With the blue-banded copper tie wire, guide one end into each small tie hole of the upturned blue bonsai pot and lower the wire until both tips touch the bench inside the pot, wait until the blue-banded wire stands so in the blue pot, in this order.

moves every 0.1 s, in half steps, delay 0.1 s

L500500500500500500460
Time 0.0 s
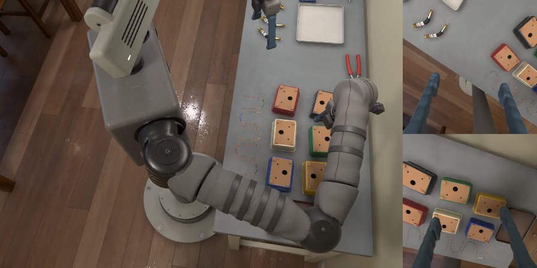C564 R576745360500600500529500404124e545691283 L533727454500600500529500404124e475660515

L499508487500502500460
L495518468500506500460
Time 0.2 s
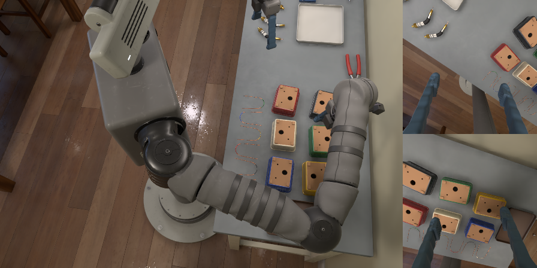C564 R576745360500600500529500404124e545691283 L533727454500600500529500404124e475660515

L492536439500512500500
L488550414500518500500
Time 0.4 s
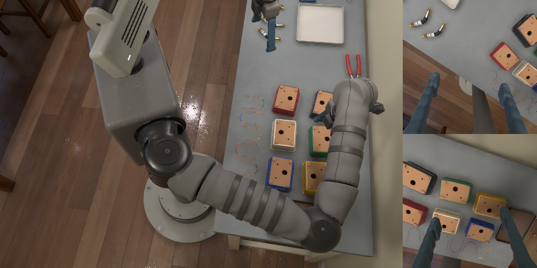C564 R576745360500600500529500404124e545691283 L532729451500600500527500404122e476660514

L484562397500520500460
L484568393500522500468
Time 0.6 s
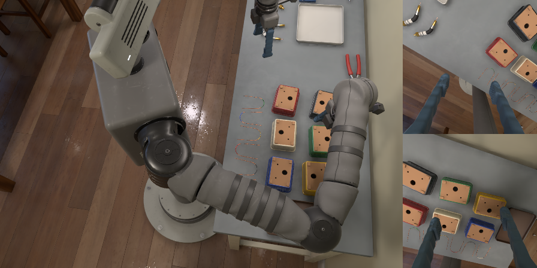C564 R576745360500600500528500404124e545691283 L531735441500600501520501402084e484663509

L484570393498522499500
L483574395498524499500
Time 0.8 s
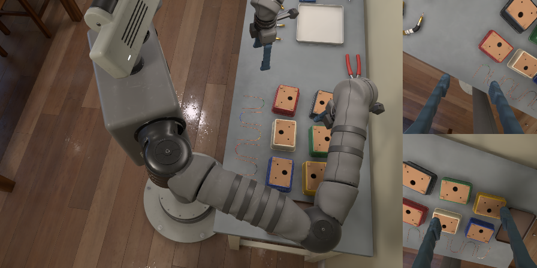C564 R576745360500600500528500404124e545691283 L530739434500600501516501401084e487664507

L484578397498524499500
L485582402498524499500
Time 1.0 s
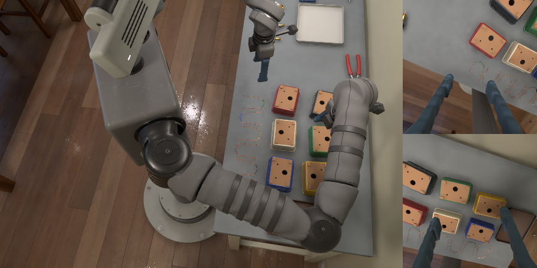C564 R576745360500600500529500404124e545691283 L529746425500600501509501400058e493667502

L487588407498522499500
L487594411498522499500
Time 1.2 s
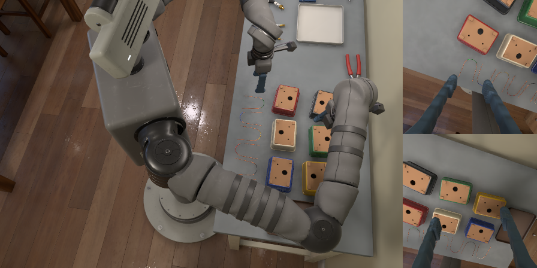C564 R576745360500600500528500404124e545691283 L527755415500600501500501400055e502673493

L487602422498522499500
L489608434498520499500
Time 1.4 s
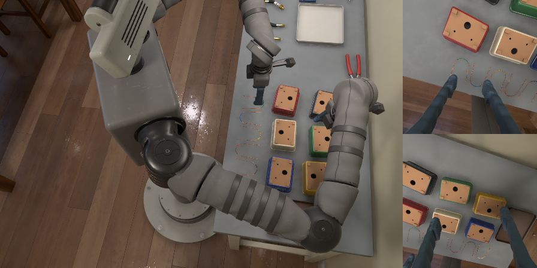C564 R576745360500600500528500404124e545691283 L526761409500600501495501400055e505676490

L493600452498516499500e526570456
L496584471498512499500e513562471
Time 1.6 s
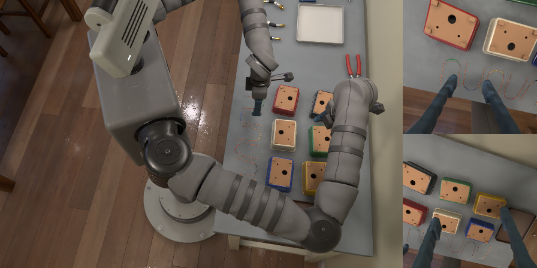C564 R576745360500600500528500404124e545691283 L525770404500600500489500401055e509681484

L498556489
L500530496
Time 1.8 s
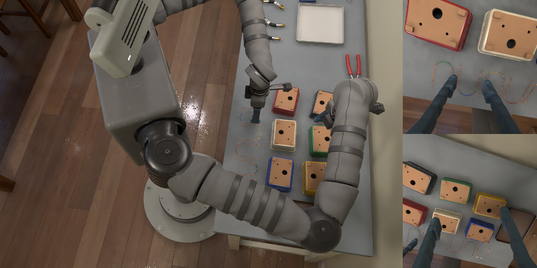C564 R576745360500600500529500404124e545691283 L525778401499600500486500401055e510689480

hold
hold
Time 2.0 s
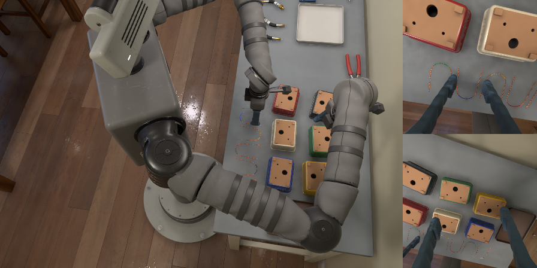C564 R576745360500600500529500404124e545691283 L525780401500600500485500401055e510690480

hold
L500518504
L504534506500502500500
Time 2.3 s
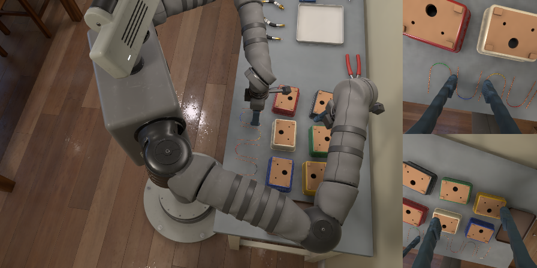C564 R576745360500600500529500404124e545691283 L525780401500600500485500401055e510690480

L504542506
L504534501
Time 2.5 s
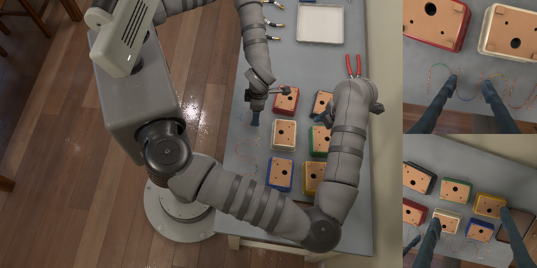C564 R576745360500600500529500404124e545691283 L525783402500600500485500401055e510692480

L500520500
hold
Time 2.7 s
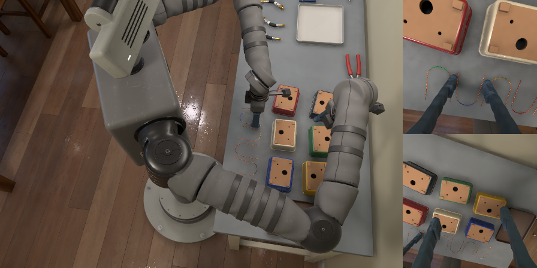C564 R576745360500600500528500404124e545691283 L526785402500600500484500401055e510693480

hold
L498504499
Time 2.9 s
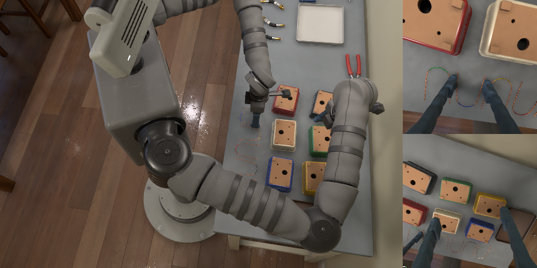C564 R576745360500600500529500404124e545691283 L526786402500600500485500401055e510693480

L498502499500500500490
L498502499500500500490
L498502499500500500490
hold
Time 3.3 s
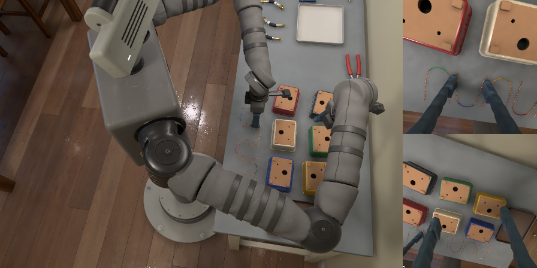C564 R576745360500600500528500404124e545691283 L526786402500600500485500401054e510693480

hold
L499500502500500500496
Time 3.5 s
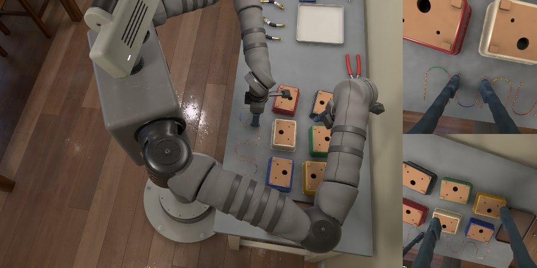C564 R576745360500600500528500404124e545691283 L525786402500600500484500401045e510693479

hold
hold
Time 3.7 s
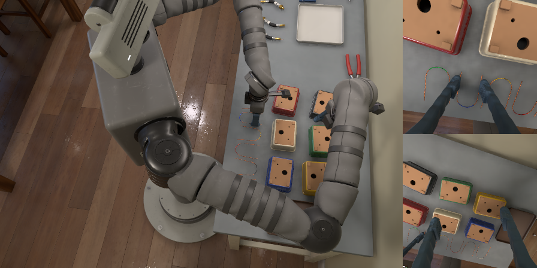C564 R576745360500600500528500404124e545691283 L525786402500600500485500401041e510693479

hold
L490502503
L477502504
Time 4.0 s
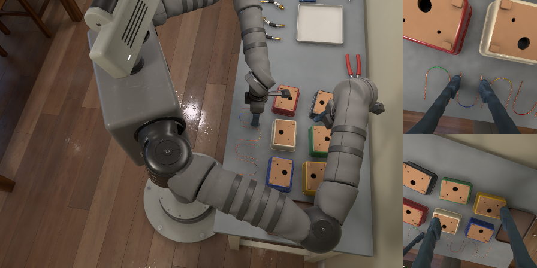C564 R576745360500600500529500404124e545691283 L525786402500600500484500401041e510693480

L461502506
L450502508
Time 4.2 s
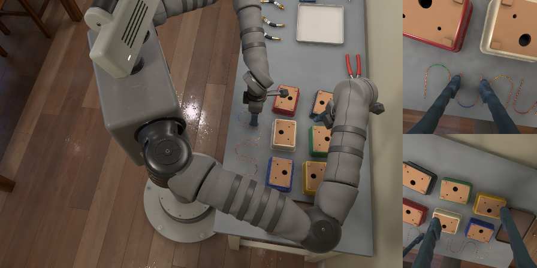C564 R576745360500600500529500404124e545691283 L523786402501600500485500401041e510693480

L443502510
L442502512
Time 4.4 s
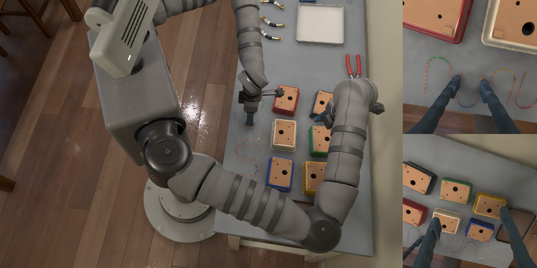C564 R576745360500600500529500404124e545691283 L518786403500600500484500401041e509693482

L449502510
L460502508
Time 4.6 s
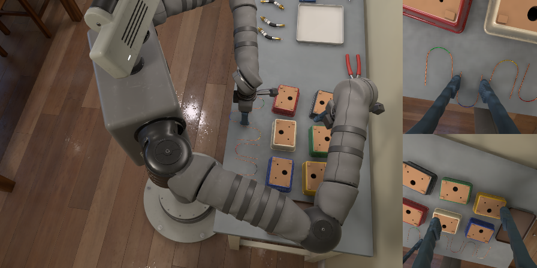C564 R576745360500600500528500404124e545691283 L513786404500600500485500401041e508694483

L475502503
hold
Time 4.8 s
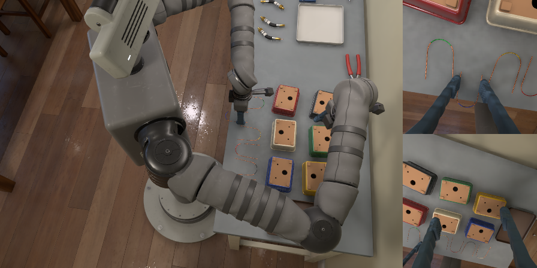C564 R576745360500600500529500404124e545691283 L511786405500600500484500401041e508694484

L496502500
hold
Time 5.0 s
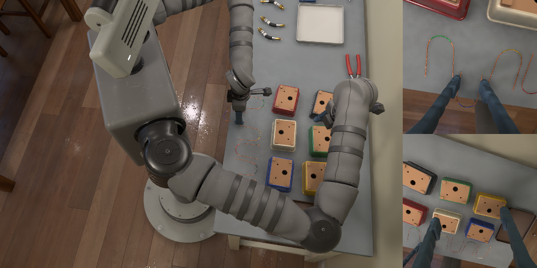C564 R576745360500600500528500404124e545691283 L510786405500600500485500401041e508694484

hold
L499494502492496499506
L496484505482492495500
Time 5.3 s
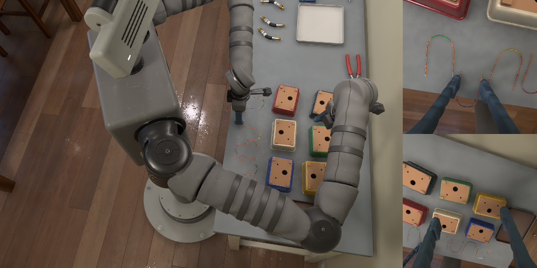C564 R576745360500600500529500404124e545691283 L510786405500600499485499401041e508694484

L493472512471488491500e435520589
L489464522464484488500e409524613
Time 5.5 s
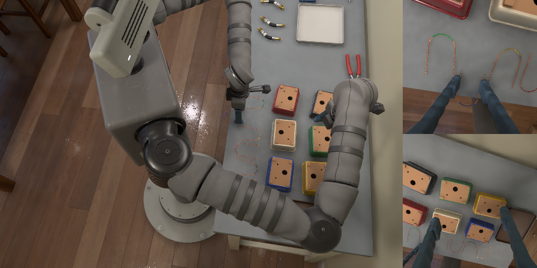C564 R576745360500600500529500404124e545691283 L510784405502600492488492401041e503695491

L487462534458482488500e381524630
L484462545456482487500e359520632
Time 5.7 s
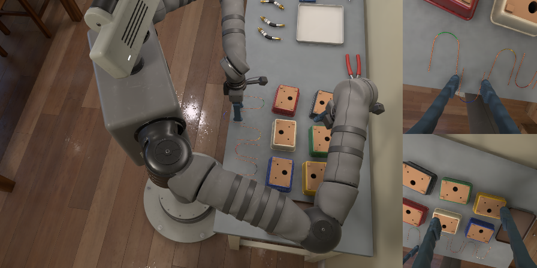C564 R576745360500600500529500404124e545691283 L508780408507598481493481402047e494697501

L484464552456482487500
L482468553459482488500
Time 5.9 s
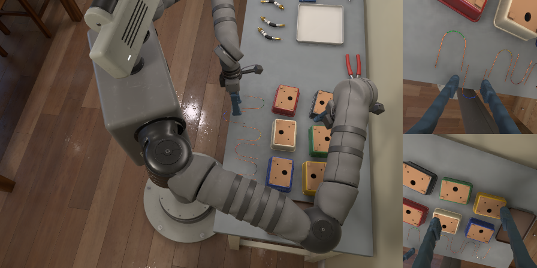C564 R576745360500600500529500404124e545691283 L507778411510595471496472404047e488698507

L487480540471488493500e383490570
Le449470532
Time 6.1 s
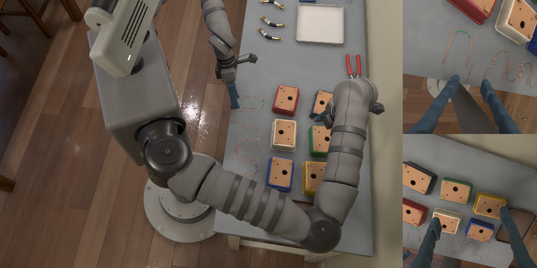C564 R576745360500600500529500404124e545691283 L506775416515591461500460408047e474699517

Le502456505
Le523452496
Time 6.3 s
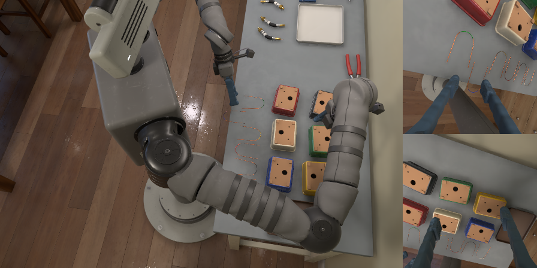C564 R576745360500600500528500404124e545691283 L506775417517589457500457410047e467695521

L498498506496498499473e506456502
L491492524484492496500e442476529
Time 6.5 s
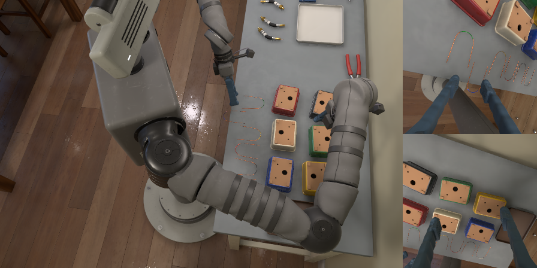C564 R576745360500600500528500404124e545691283 L505775417517589457500457410047e468693521

L483486538471486493500e374496548
L474486546461482491500e335508554
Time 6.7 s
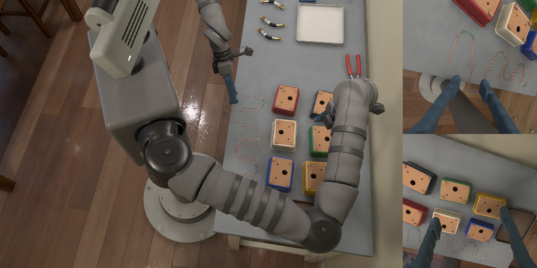C564 R576745360500600500529500404124e545691283 L505774419519587454502452412031e467690522

L471490540458482488500
L471498530456482487500
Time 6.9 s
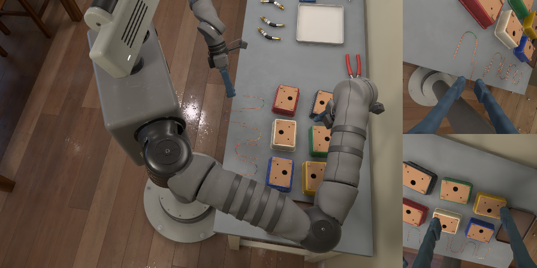C564 R576745360500600500529500404124e545691283 L502773423524580445505442419020e453691527

L471504519456482487500
L471512504456482487500e421508506
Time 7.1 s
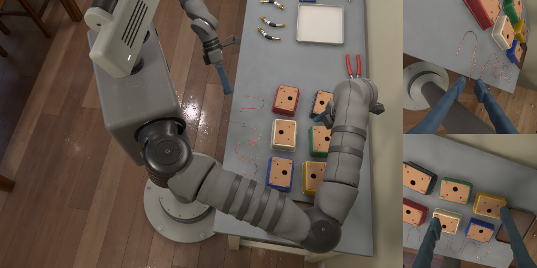C564 R576745360500600500528500404124e545691283 L499773426531569434507430429020e435692530

L471516491458482488500e463506501
L473524481458480488500e499514497
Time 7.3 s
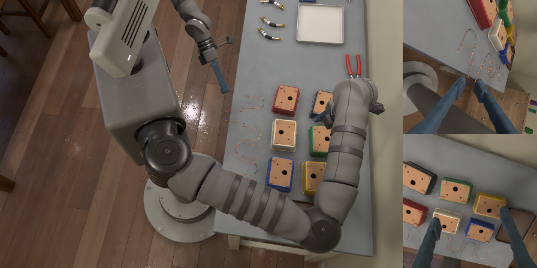C564 R576745360500600500529500404124e545691283 L497774425537559428508421439020e430693530

L474528473458480488500e513536494
L475532465458480488500e514562491
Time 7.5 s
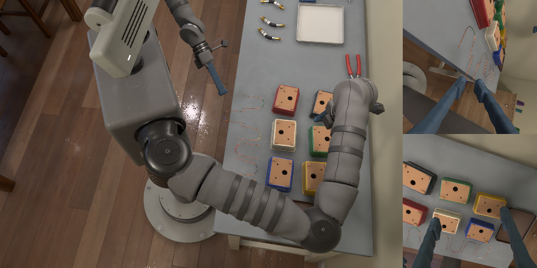C564 R576745360500600500528500404124e545691283 L495776423544548424508414450020e431695530

L477532459458482488500e511584483
L483532457456482487500e509598476
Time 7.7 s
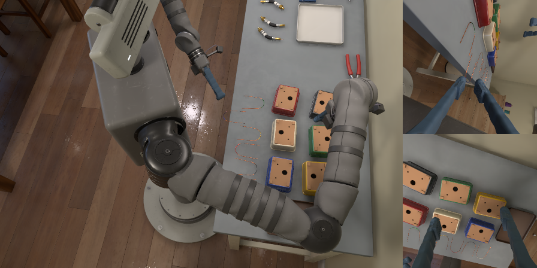C564 R576745360500600500529500404124e545691283 L493779420549537421508408462020e432701529

L487532456456482487500
L494530459456480487500
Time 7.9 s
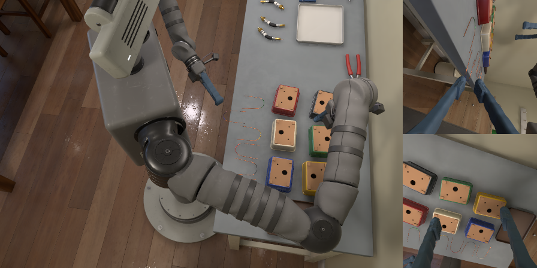C564 R576745360500600500529500404124e545691283 L492781417553528420506404471020e433706528

L502526467459482488500
L509520476463484490500
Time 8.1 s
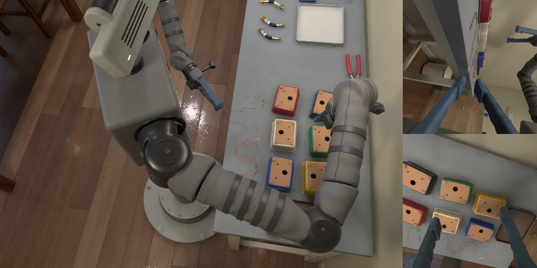C564 R576745360500600500529500404124e545691283 L491785413560512421503401487020e436719523

L510514485471486491500
L507508492
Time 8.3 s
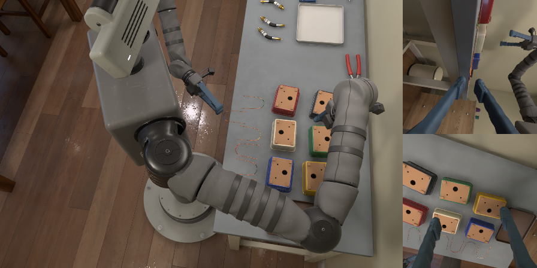C564 R576745360500600500529500404124e545691283 L492786411563503422501400497020e438725520

hold
hold
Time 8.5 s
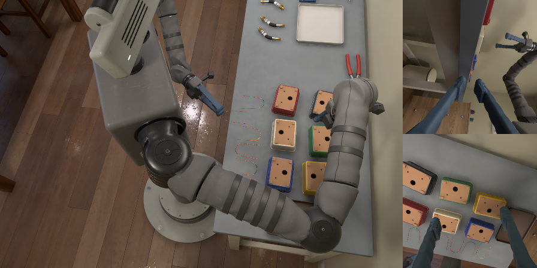C564 R576745360500600500529500404124e545691283 L492787411564500424500400500020e438727519

hold
L509500488
L517500479
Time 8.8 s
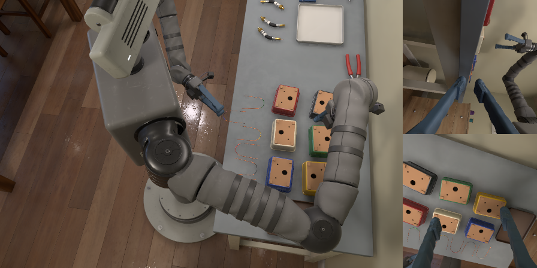C564 R576745360500600500528500404124e545691283 L493787411565500424500400500020e438727519

L521498474
L519500478
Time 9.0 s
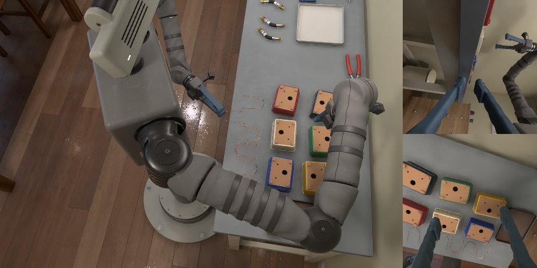C564 R576745360500600500528500404124e545691283 L494786409565500424500400500020e439728518

hold
L507500492
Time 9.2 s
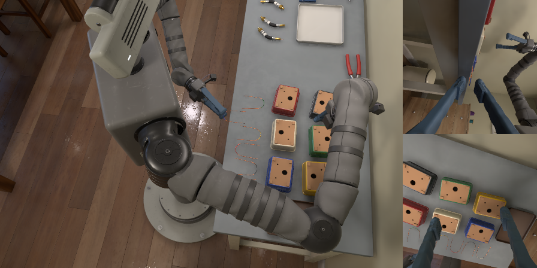C564 R576745360500600500528500404124e545691283 L495786407565500424500400500020e440730517

L501500498
L500500500500500500480
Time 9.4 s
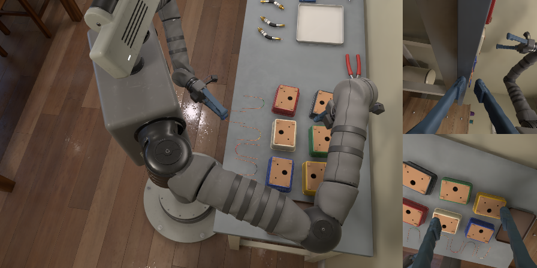C564 R576745360500600500528500404124e545691283 L496786407565500424500400500020e440730517

hold
hold
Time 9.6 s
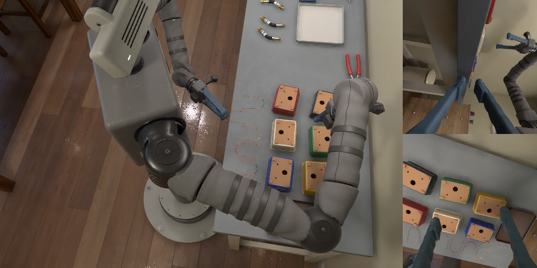C564 R576745360500600500529500404124e545691283 L496786406565500424500400500020e440730517

L500500500
hold
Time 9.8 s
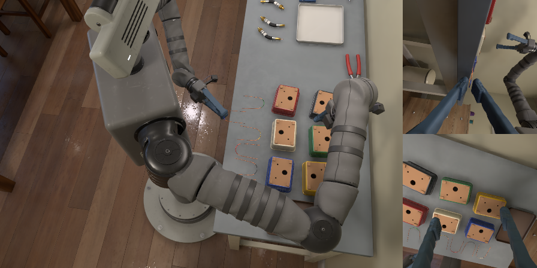C564 R576745360500600500529500404124e545691283 L496786407565500424500400500000e440730517

hold
L500498500
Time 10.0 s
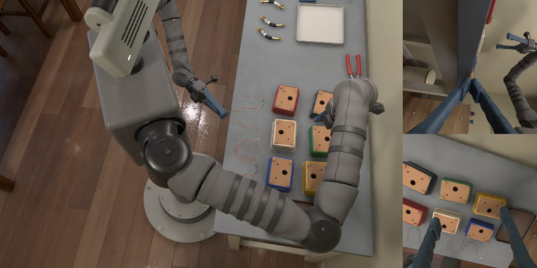C564 R576745360500600500529500404124e545691283 L496786407565500424500400500000e440730517

L500490500
L500482500
L500470500
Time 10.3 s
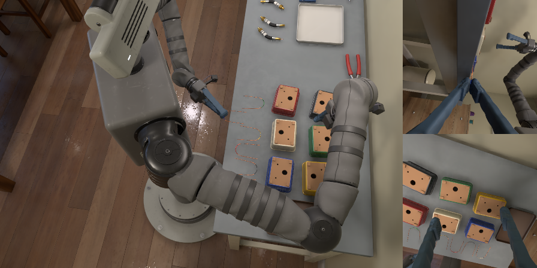C564 R576745360500600500529500404124e545691283 L496786406565500424500400500000e440729517

L500464500
L500470500
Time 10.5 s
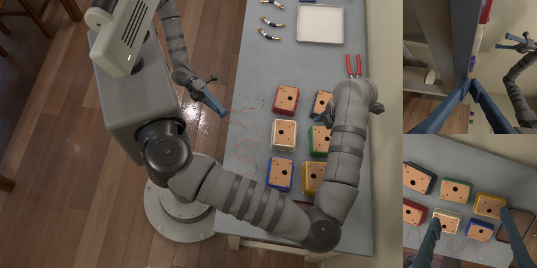C564 R576745360500600500529500404124e545691283 L496783407565500424500400500000e439728518

hold
hold
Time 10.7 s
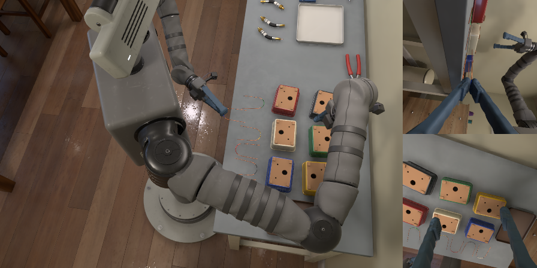C564 R576745360500600500529500404124e545691283 L496780407565500424500400500000e439727519

hold
hold
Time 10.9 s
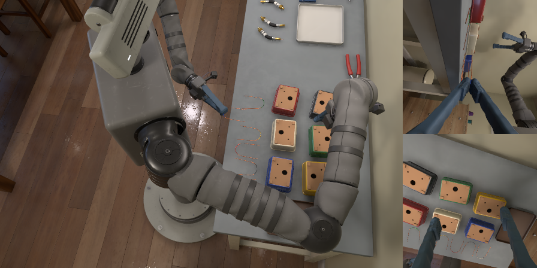C564 R576745360500600500528500404124e545691283 L496780407565500424500400500000e439727519

L503490493497502507500
L508478486494506515500
L516460474492508527500
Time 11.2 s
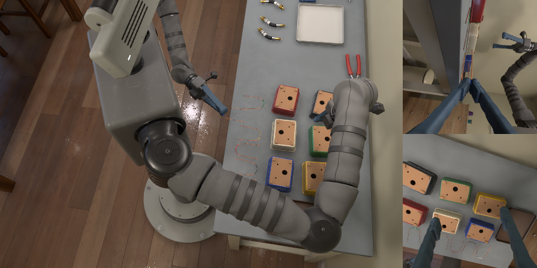C564 R576745360500600500528500404124e545691283 L496780406564500424501400500000e439727519

L524450466491512535500
L530444456492514542500e534464511
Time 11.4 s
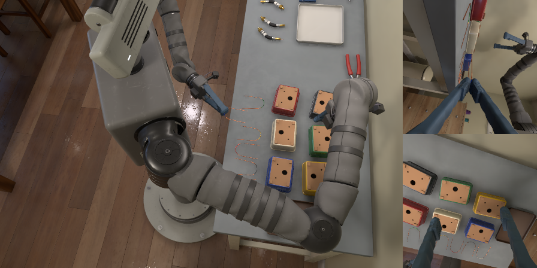C564 R576745360500600500528500404124e545691283 L497777405563503422507400502000e440725520

L535446449494514543500e542468508
L540446442498514544500e554476499
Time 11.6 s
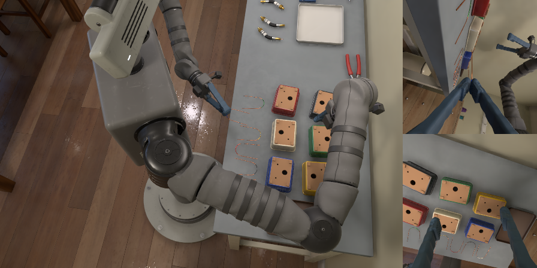C564 R576745360500600500528500404124e545691283 L501771400558509419522403505000e444721521

L542448437498514544500e574476492
L542450431500516543500e616458483
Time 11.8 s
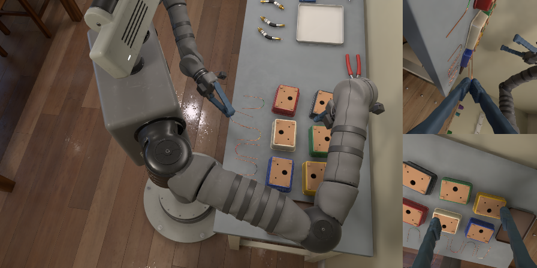C564 R576745360500600500529500404124e545691283 L504767395553516417535406504000e449719521

L544454427503514542500
L547460424507514543500
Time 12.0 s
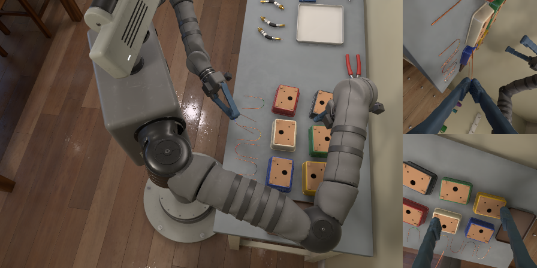C564 R576745360500600500529500404124e545691283 L508763389547522414547412503000e461714519

L551468425510512545500
L553472424515510544500
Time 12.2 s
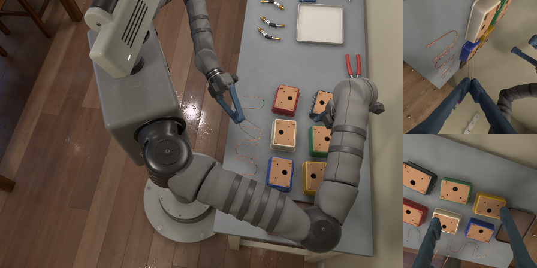C564 R576745360500600500528500404124e545691283 L511760384542527413555416501000e469711517

L554474422517508545500
L554478422517508543500
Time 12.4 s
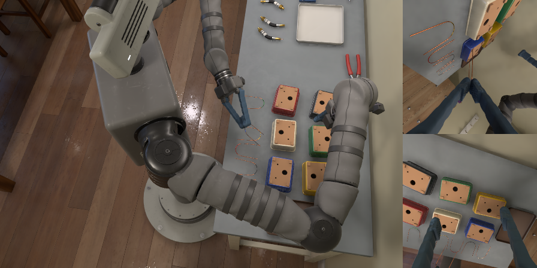C564 R576745360500600500528500404124e545691283 L517757376533537413567426494000e490694506

L551480423519506544500
L551484425520504542500
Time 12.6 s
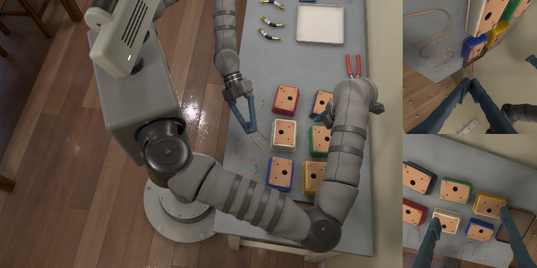C564 R576745360500600500528500404124e545691283 L520755371528543414574434491000e496688501

L550488427523502541500
L548492433523500541500
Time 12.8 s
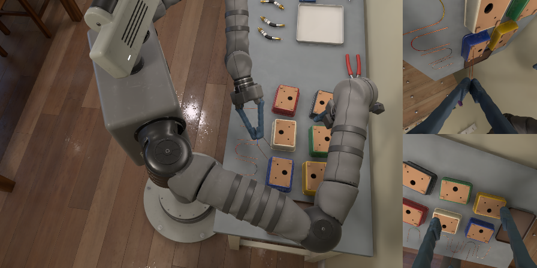C564 R576745360500600500529500404124e545691283 L524754364520551416582444486000e505676490

L544496438523500539500
L541500443525498540500
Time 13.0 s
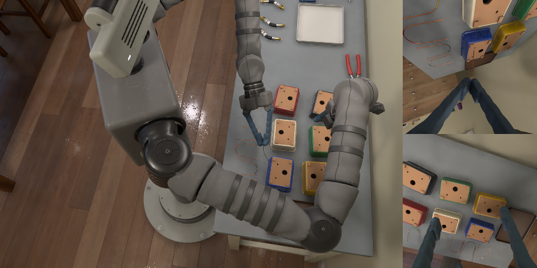C564 R576745360500600500528500404124e545691283 L529753358513558420588456482000e510666478

L539504449526496538500
L536508456527494536500
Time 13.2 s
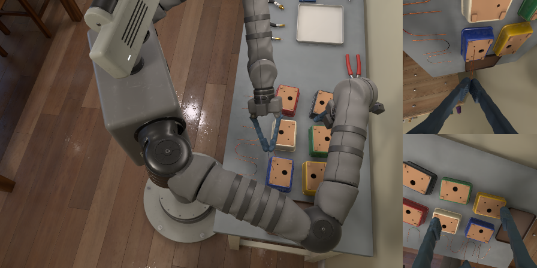C564 R576745360500600500528500404124e545691283 L532753353506565424592468479000e513657465

L532510463527492534500
L524510473523492528500
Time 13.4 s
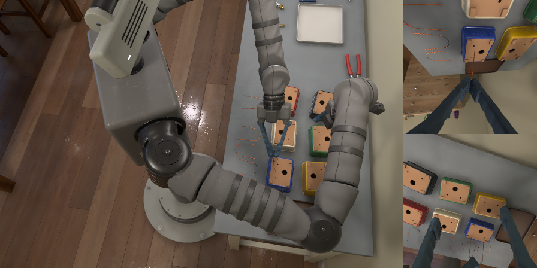C564 R576745360500600500528500404124e545691283 L536754349497572431596483479000e513649447

L517508483518494520500
L509504493509496510500
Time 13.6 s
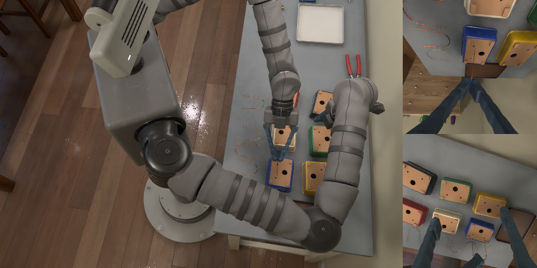C564 R576745360500600500528500404124e545691283 L538755346492577436598493480000e513646438

hold
hold
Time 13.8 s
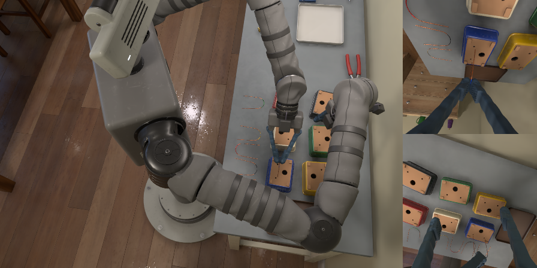C564 R576745360500600500529500404124e545691283 L539755346491578438598497481000e513646436

hold
hold
hold
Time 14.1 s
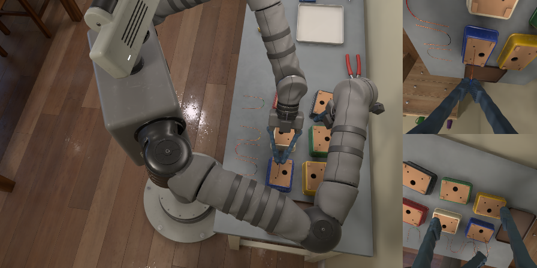C564 R576745360500600500529500404124e545691283 L539755346491578438598496481000e513646436

L500508500502504507500
L498516499503508514500e512530492
L499520497e514534497
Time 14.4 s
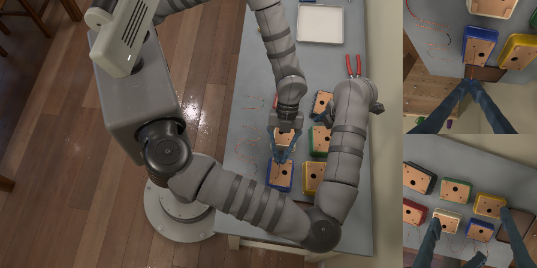C564 R576745360500600500529500404124e545691283 L539755346490578438598497481000e513646436

L498516499e511530504
L500512500501502503500e508520507
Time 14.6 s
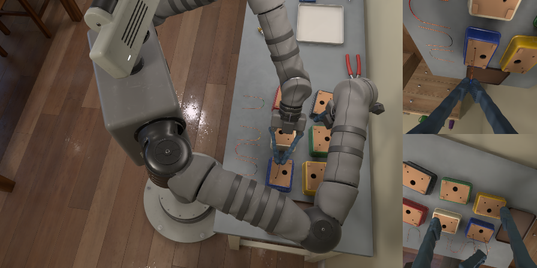C564 R576745360500600500528500404124e545691283 L539757345485578439598502478000e514649436

L500510500e506516507
hold
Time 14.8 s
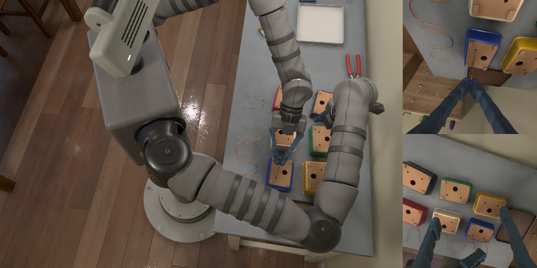C564 R576745360500600500529500404124e545691283 L539758345484578440597503477000e515652436

L500504500
hold
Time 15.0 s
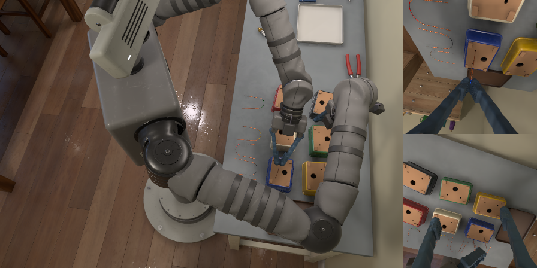C564 R576745360500600500529500404124e545691283 L539759345483578440597503477000e515652437

hold
L500508500
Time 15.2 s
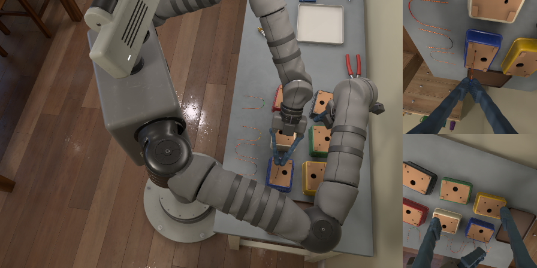C564 R576745360500600500529500404124e545691283 L539759345483578440597503477000e515653437

L500518500e506518507
L500528500e510528508
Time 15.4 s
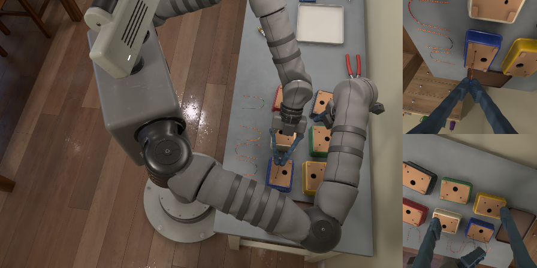C564 R576745360500600500528500404124e545691283 L539760345483578440597503477000e516654437

L500530500e510532508
L500528500e508530507
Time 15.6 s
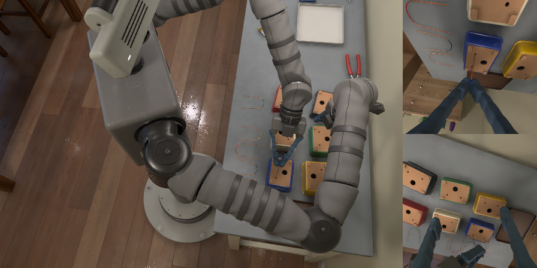C564 R576745360500600500529500404124e545691283 L539763345483578440597503477000e517656438

L500524500e508526507
L500518500e506522507
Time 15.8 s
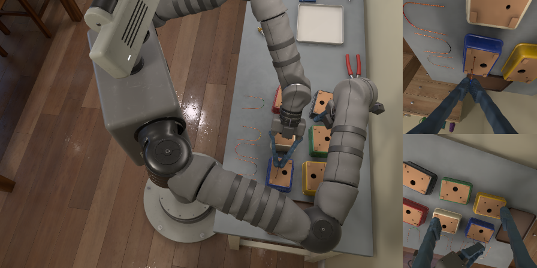C564 R576745360500600500529500404124e545691283 L539765345483578440597503477000e517658438

L500512500e504516506
Le502510505
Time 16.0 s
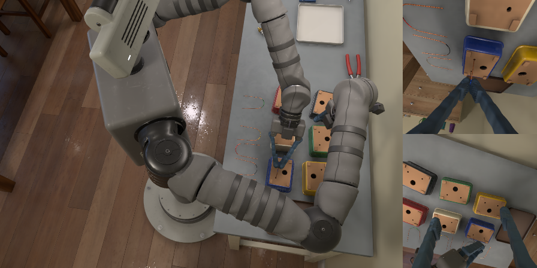C564 R576745360500600500529500404124e545691283 L539766345483578440597503477000e517660439

L500504500
hold
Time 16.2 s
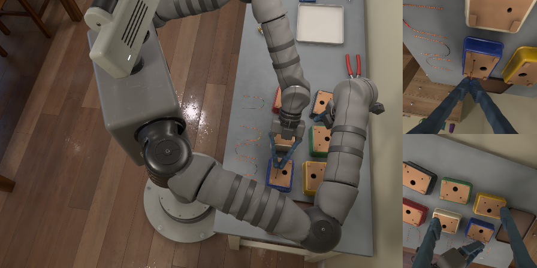C564 R576745360500600500529500404124e545691283 L539767345483578440597503477000e518661439

hold
L500502500500500500532
hold
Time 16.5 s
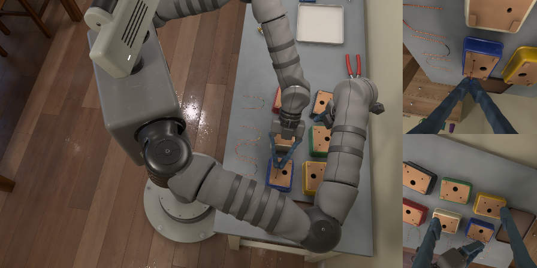C564 R576745360500600500528500404124e545691283 L539767345483578440597503477000e518661439

hold
L500500500
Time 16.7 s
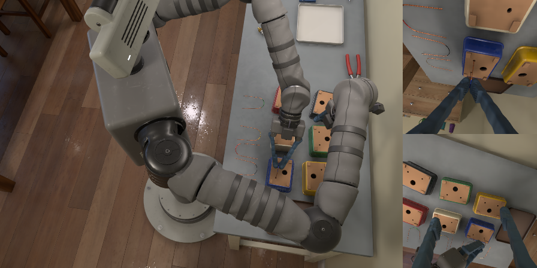C564 R576745360500600500528500404124e545691283 L539767345483578440597503477021e518661439

hold
hold
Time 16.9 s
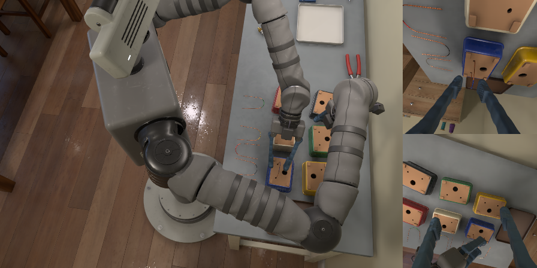C564 R576745360500600500528500404124e545691283 L539767345483578440597503477032e518661439

L502494501500500500538
L503470510
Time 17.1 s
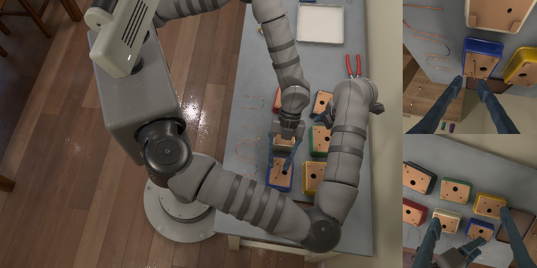C564 R576745360500600500528500404124e545691283 L539767345483578440597503477037e518661439

L505438521
L508404533
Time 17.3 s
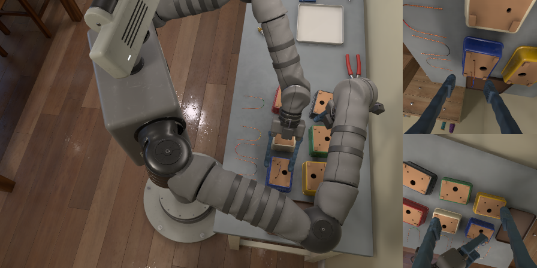C564 R576745360500600500528500404124e545691283 L539766346483578440597503477070e518660440

L511386539
L511386539e465418536
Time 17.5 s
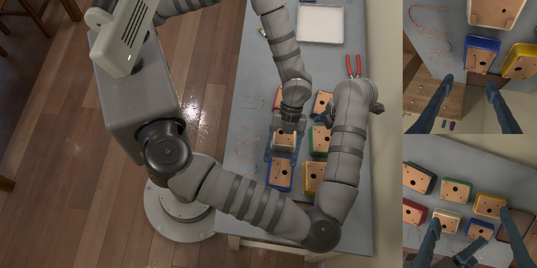C564 R576745360500600500529500404124e545691283 L539758348484578440597503478070e516655443

L508400533
L508428523
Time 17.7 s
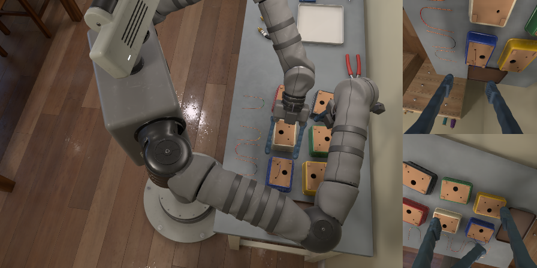C564 R576744360498600500528500404124e546690283 L541746352484578440597502478070e511644447

hold
hold
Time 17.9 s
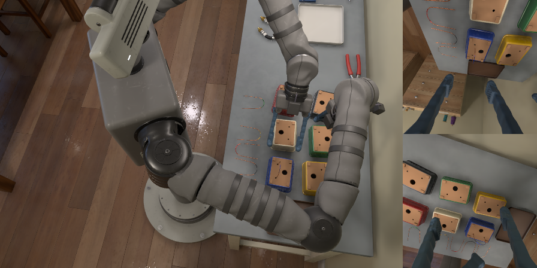C564 R576745360499600500528500404124e545691283 L541740354484578440597503478070e510642449

hold
L500500500
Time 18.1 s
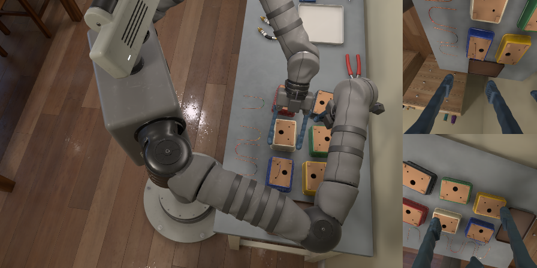C564 R576745360500600500529500404124e545691283 L541740354484578440597503477070e510642449

hold
hold
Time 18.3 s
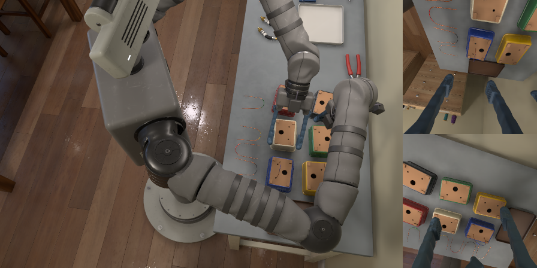C564 R576745360500600500529500404124e545691283 L541740354483578440597503477070e510642449

hold
hold
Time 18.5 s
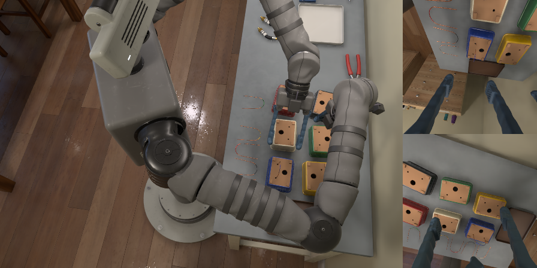C564 R576745360500600500529500404124e545691283 L541740354483578440597503477070e510642449

hold
hold
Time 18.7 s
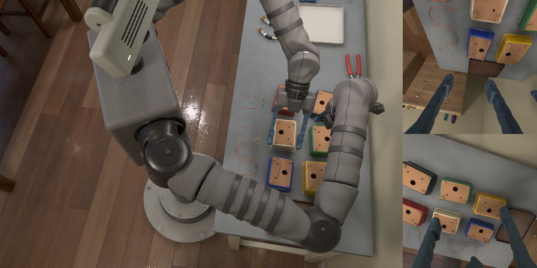C564 R576745360500600500529500404124e545691283 L541740354483578440597503477070e510642449

hold
hold
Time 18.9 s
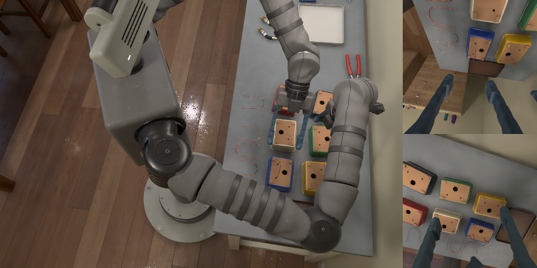C564 R576745360500600500529500404124e545691283 L541740354483578440597503477070e510642449

hold
hold
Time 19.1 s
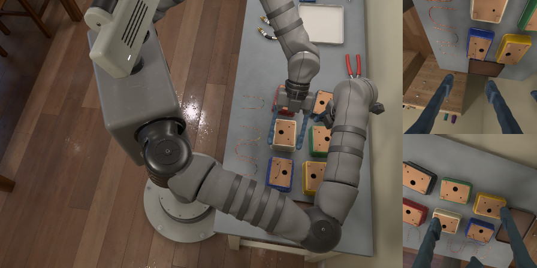C564 R576745360500600500529500404124e545691283 L541740354483578440597503477070e510642449

hold
hold
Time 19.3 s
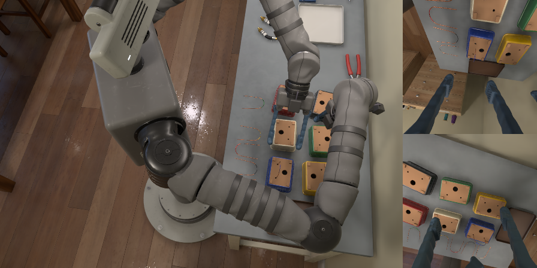C564 R576745360500600500528500404124e545691283 L541740354483578440597503477070e510642449

hold
hold
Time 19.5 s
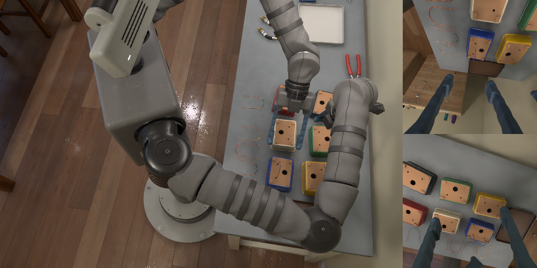C564 R576745360500600500528500404124e545691283 L541740354483578440597503477070e510642449

hold
hold
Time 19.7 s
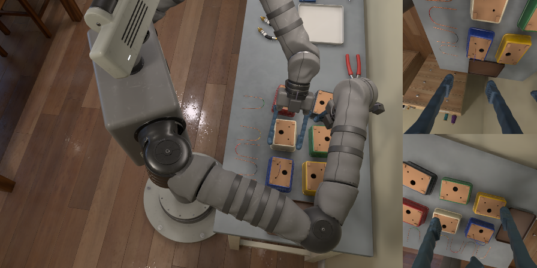C564 R576745360500600500528500404124e545691283 L541740354483578440597503477070e510642449

hold
hold
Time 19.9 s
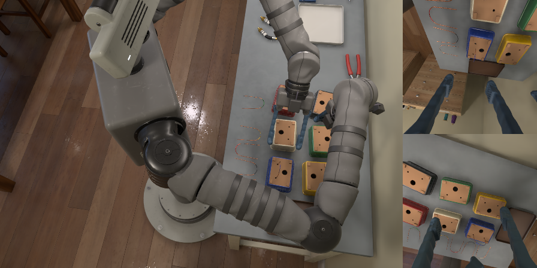C564 R576745360500600500529500404124e545691283 L541740354483578440597503477070e510642449

hold
hold
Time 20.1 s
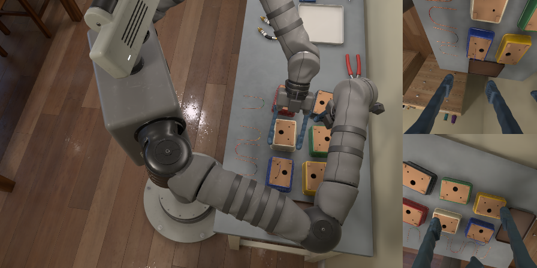C564 R576745360500600500529500404124e545691283 L541740354483578440597503477070e510642449

hold
hold
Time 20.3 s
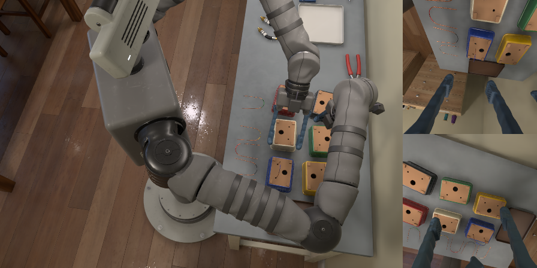C564 R576745360500600500529500404124e545691283 L541740354483578440597503477070e510642449

hold
hold
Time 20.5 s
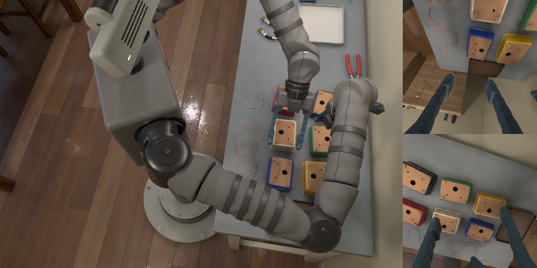C564 R576745360500600500529500404124e545691283 L541740354483578440597503477070e510642449

hold
hold
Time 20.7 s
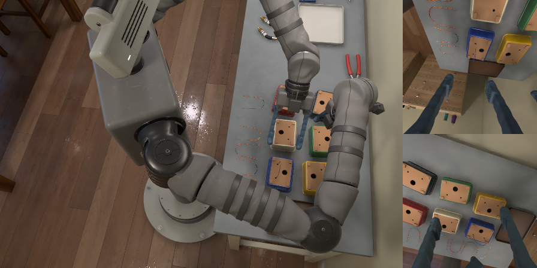C564 R576745360500600500529500404124e545691283 L541740354483578440597503477070e510642449

hold
hold
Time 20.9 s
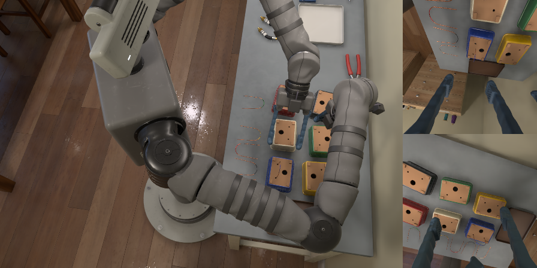C564 R576745360500600500529500404124e545691283 L541740354483578440597503477070e510642449

hold
hold
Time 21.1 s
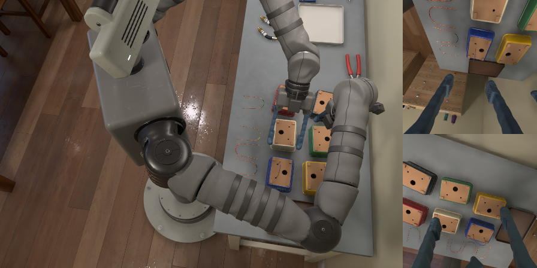C564 R576745360500600500529500404124e545691283 L541740354483578440597503477070e510642449

hold
hold
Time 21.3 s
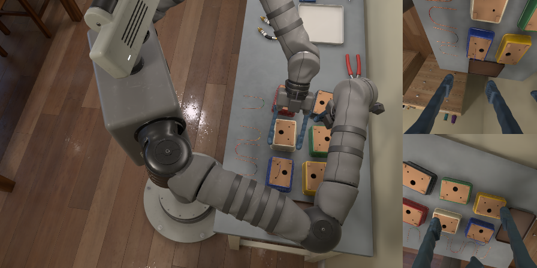C564 R576745360500600500529500404124e545691283 L541740354483578440597503477070e510642449

hold
hold
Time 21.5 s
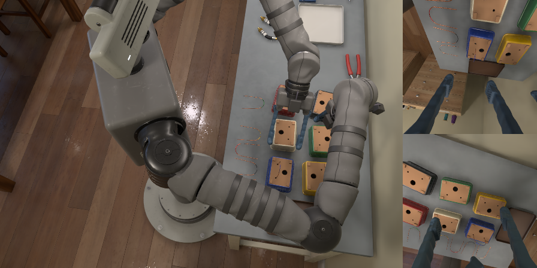C564 R576745360500600500529500404124e545691283 L541740354483578440597503477070e510642449

done
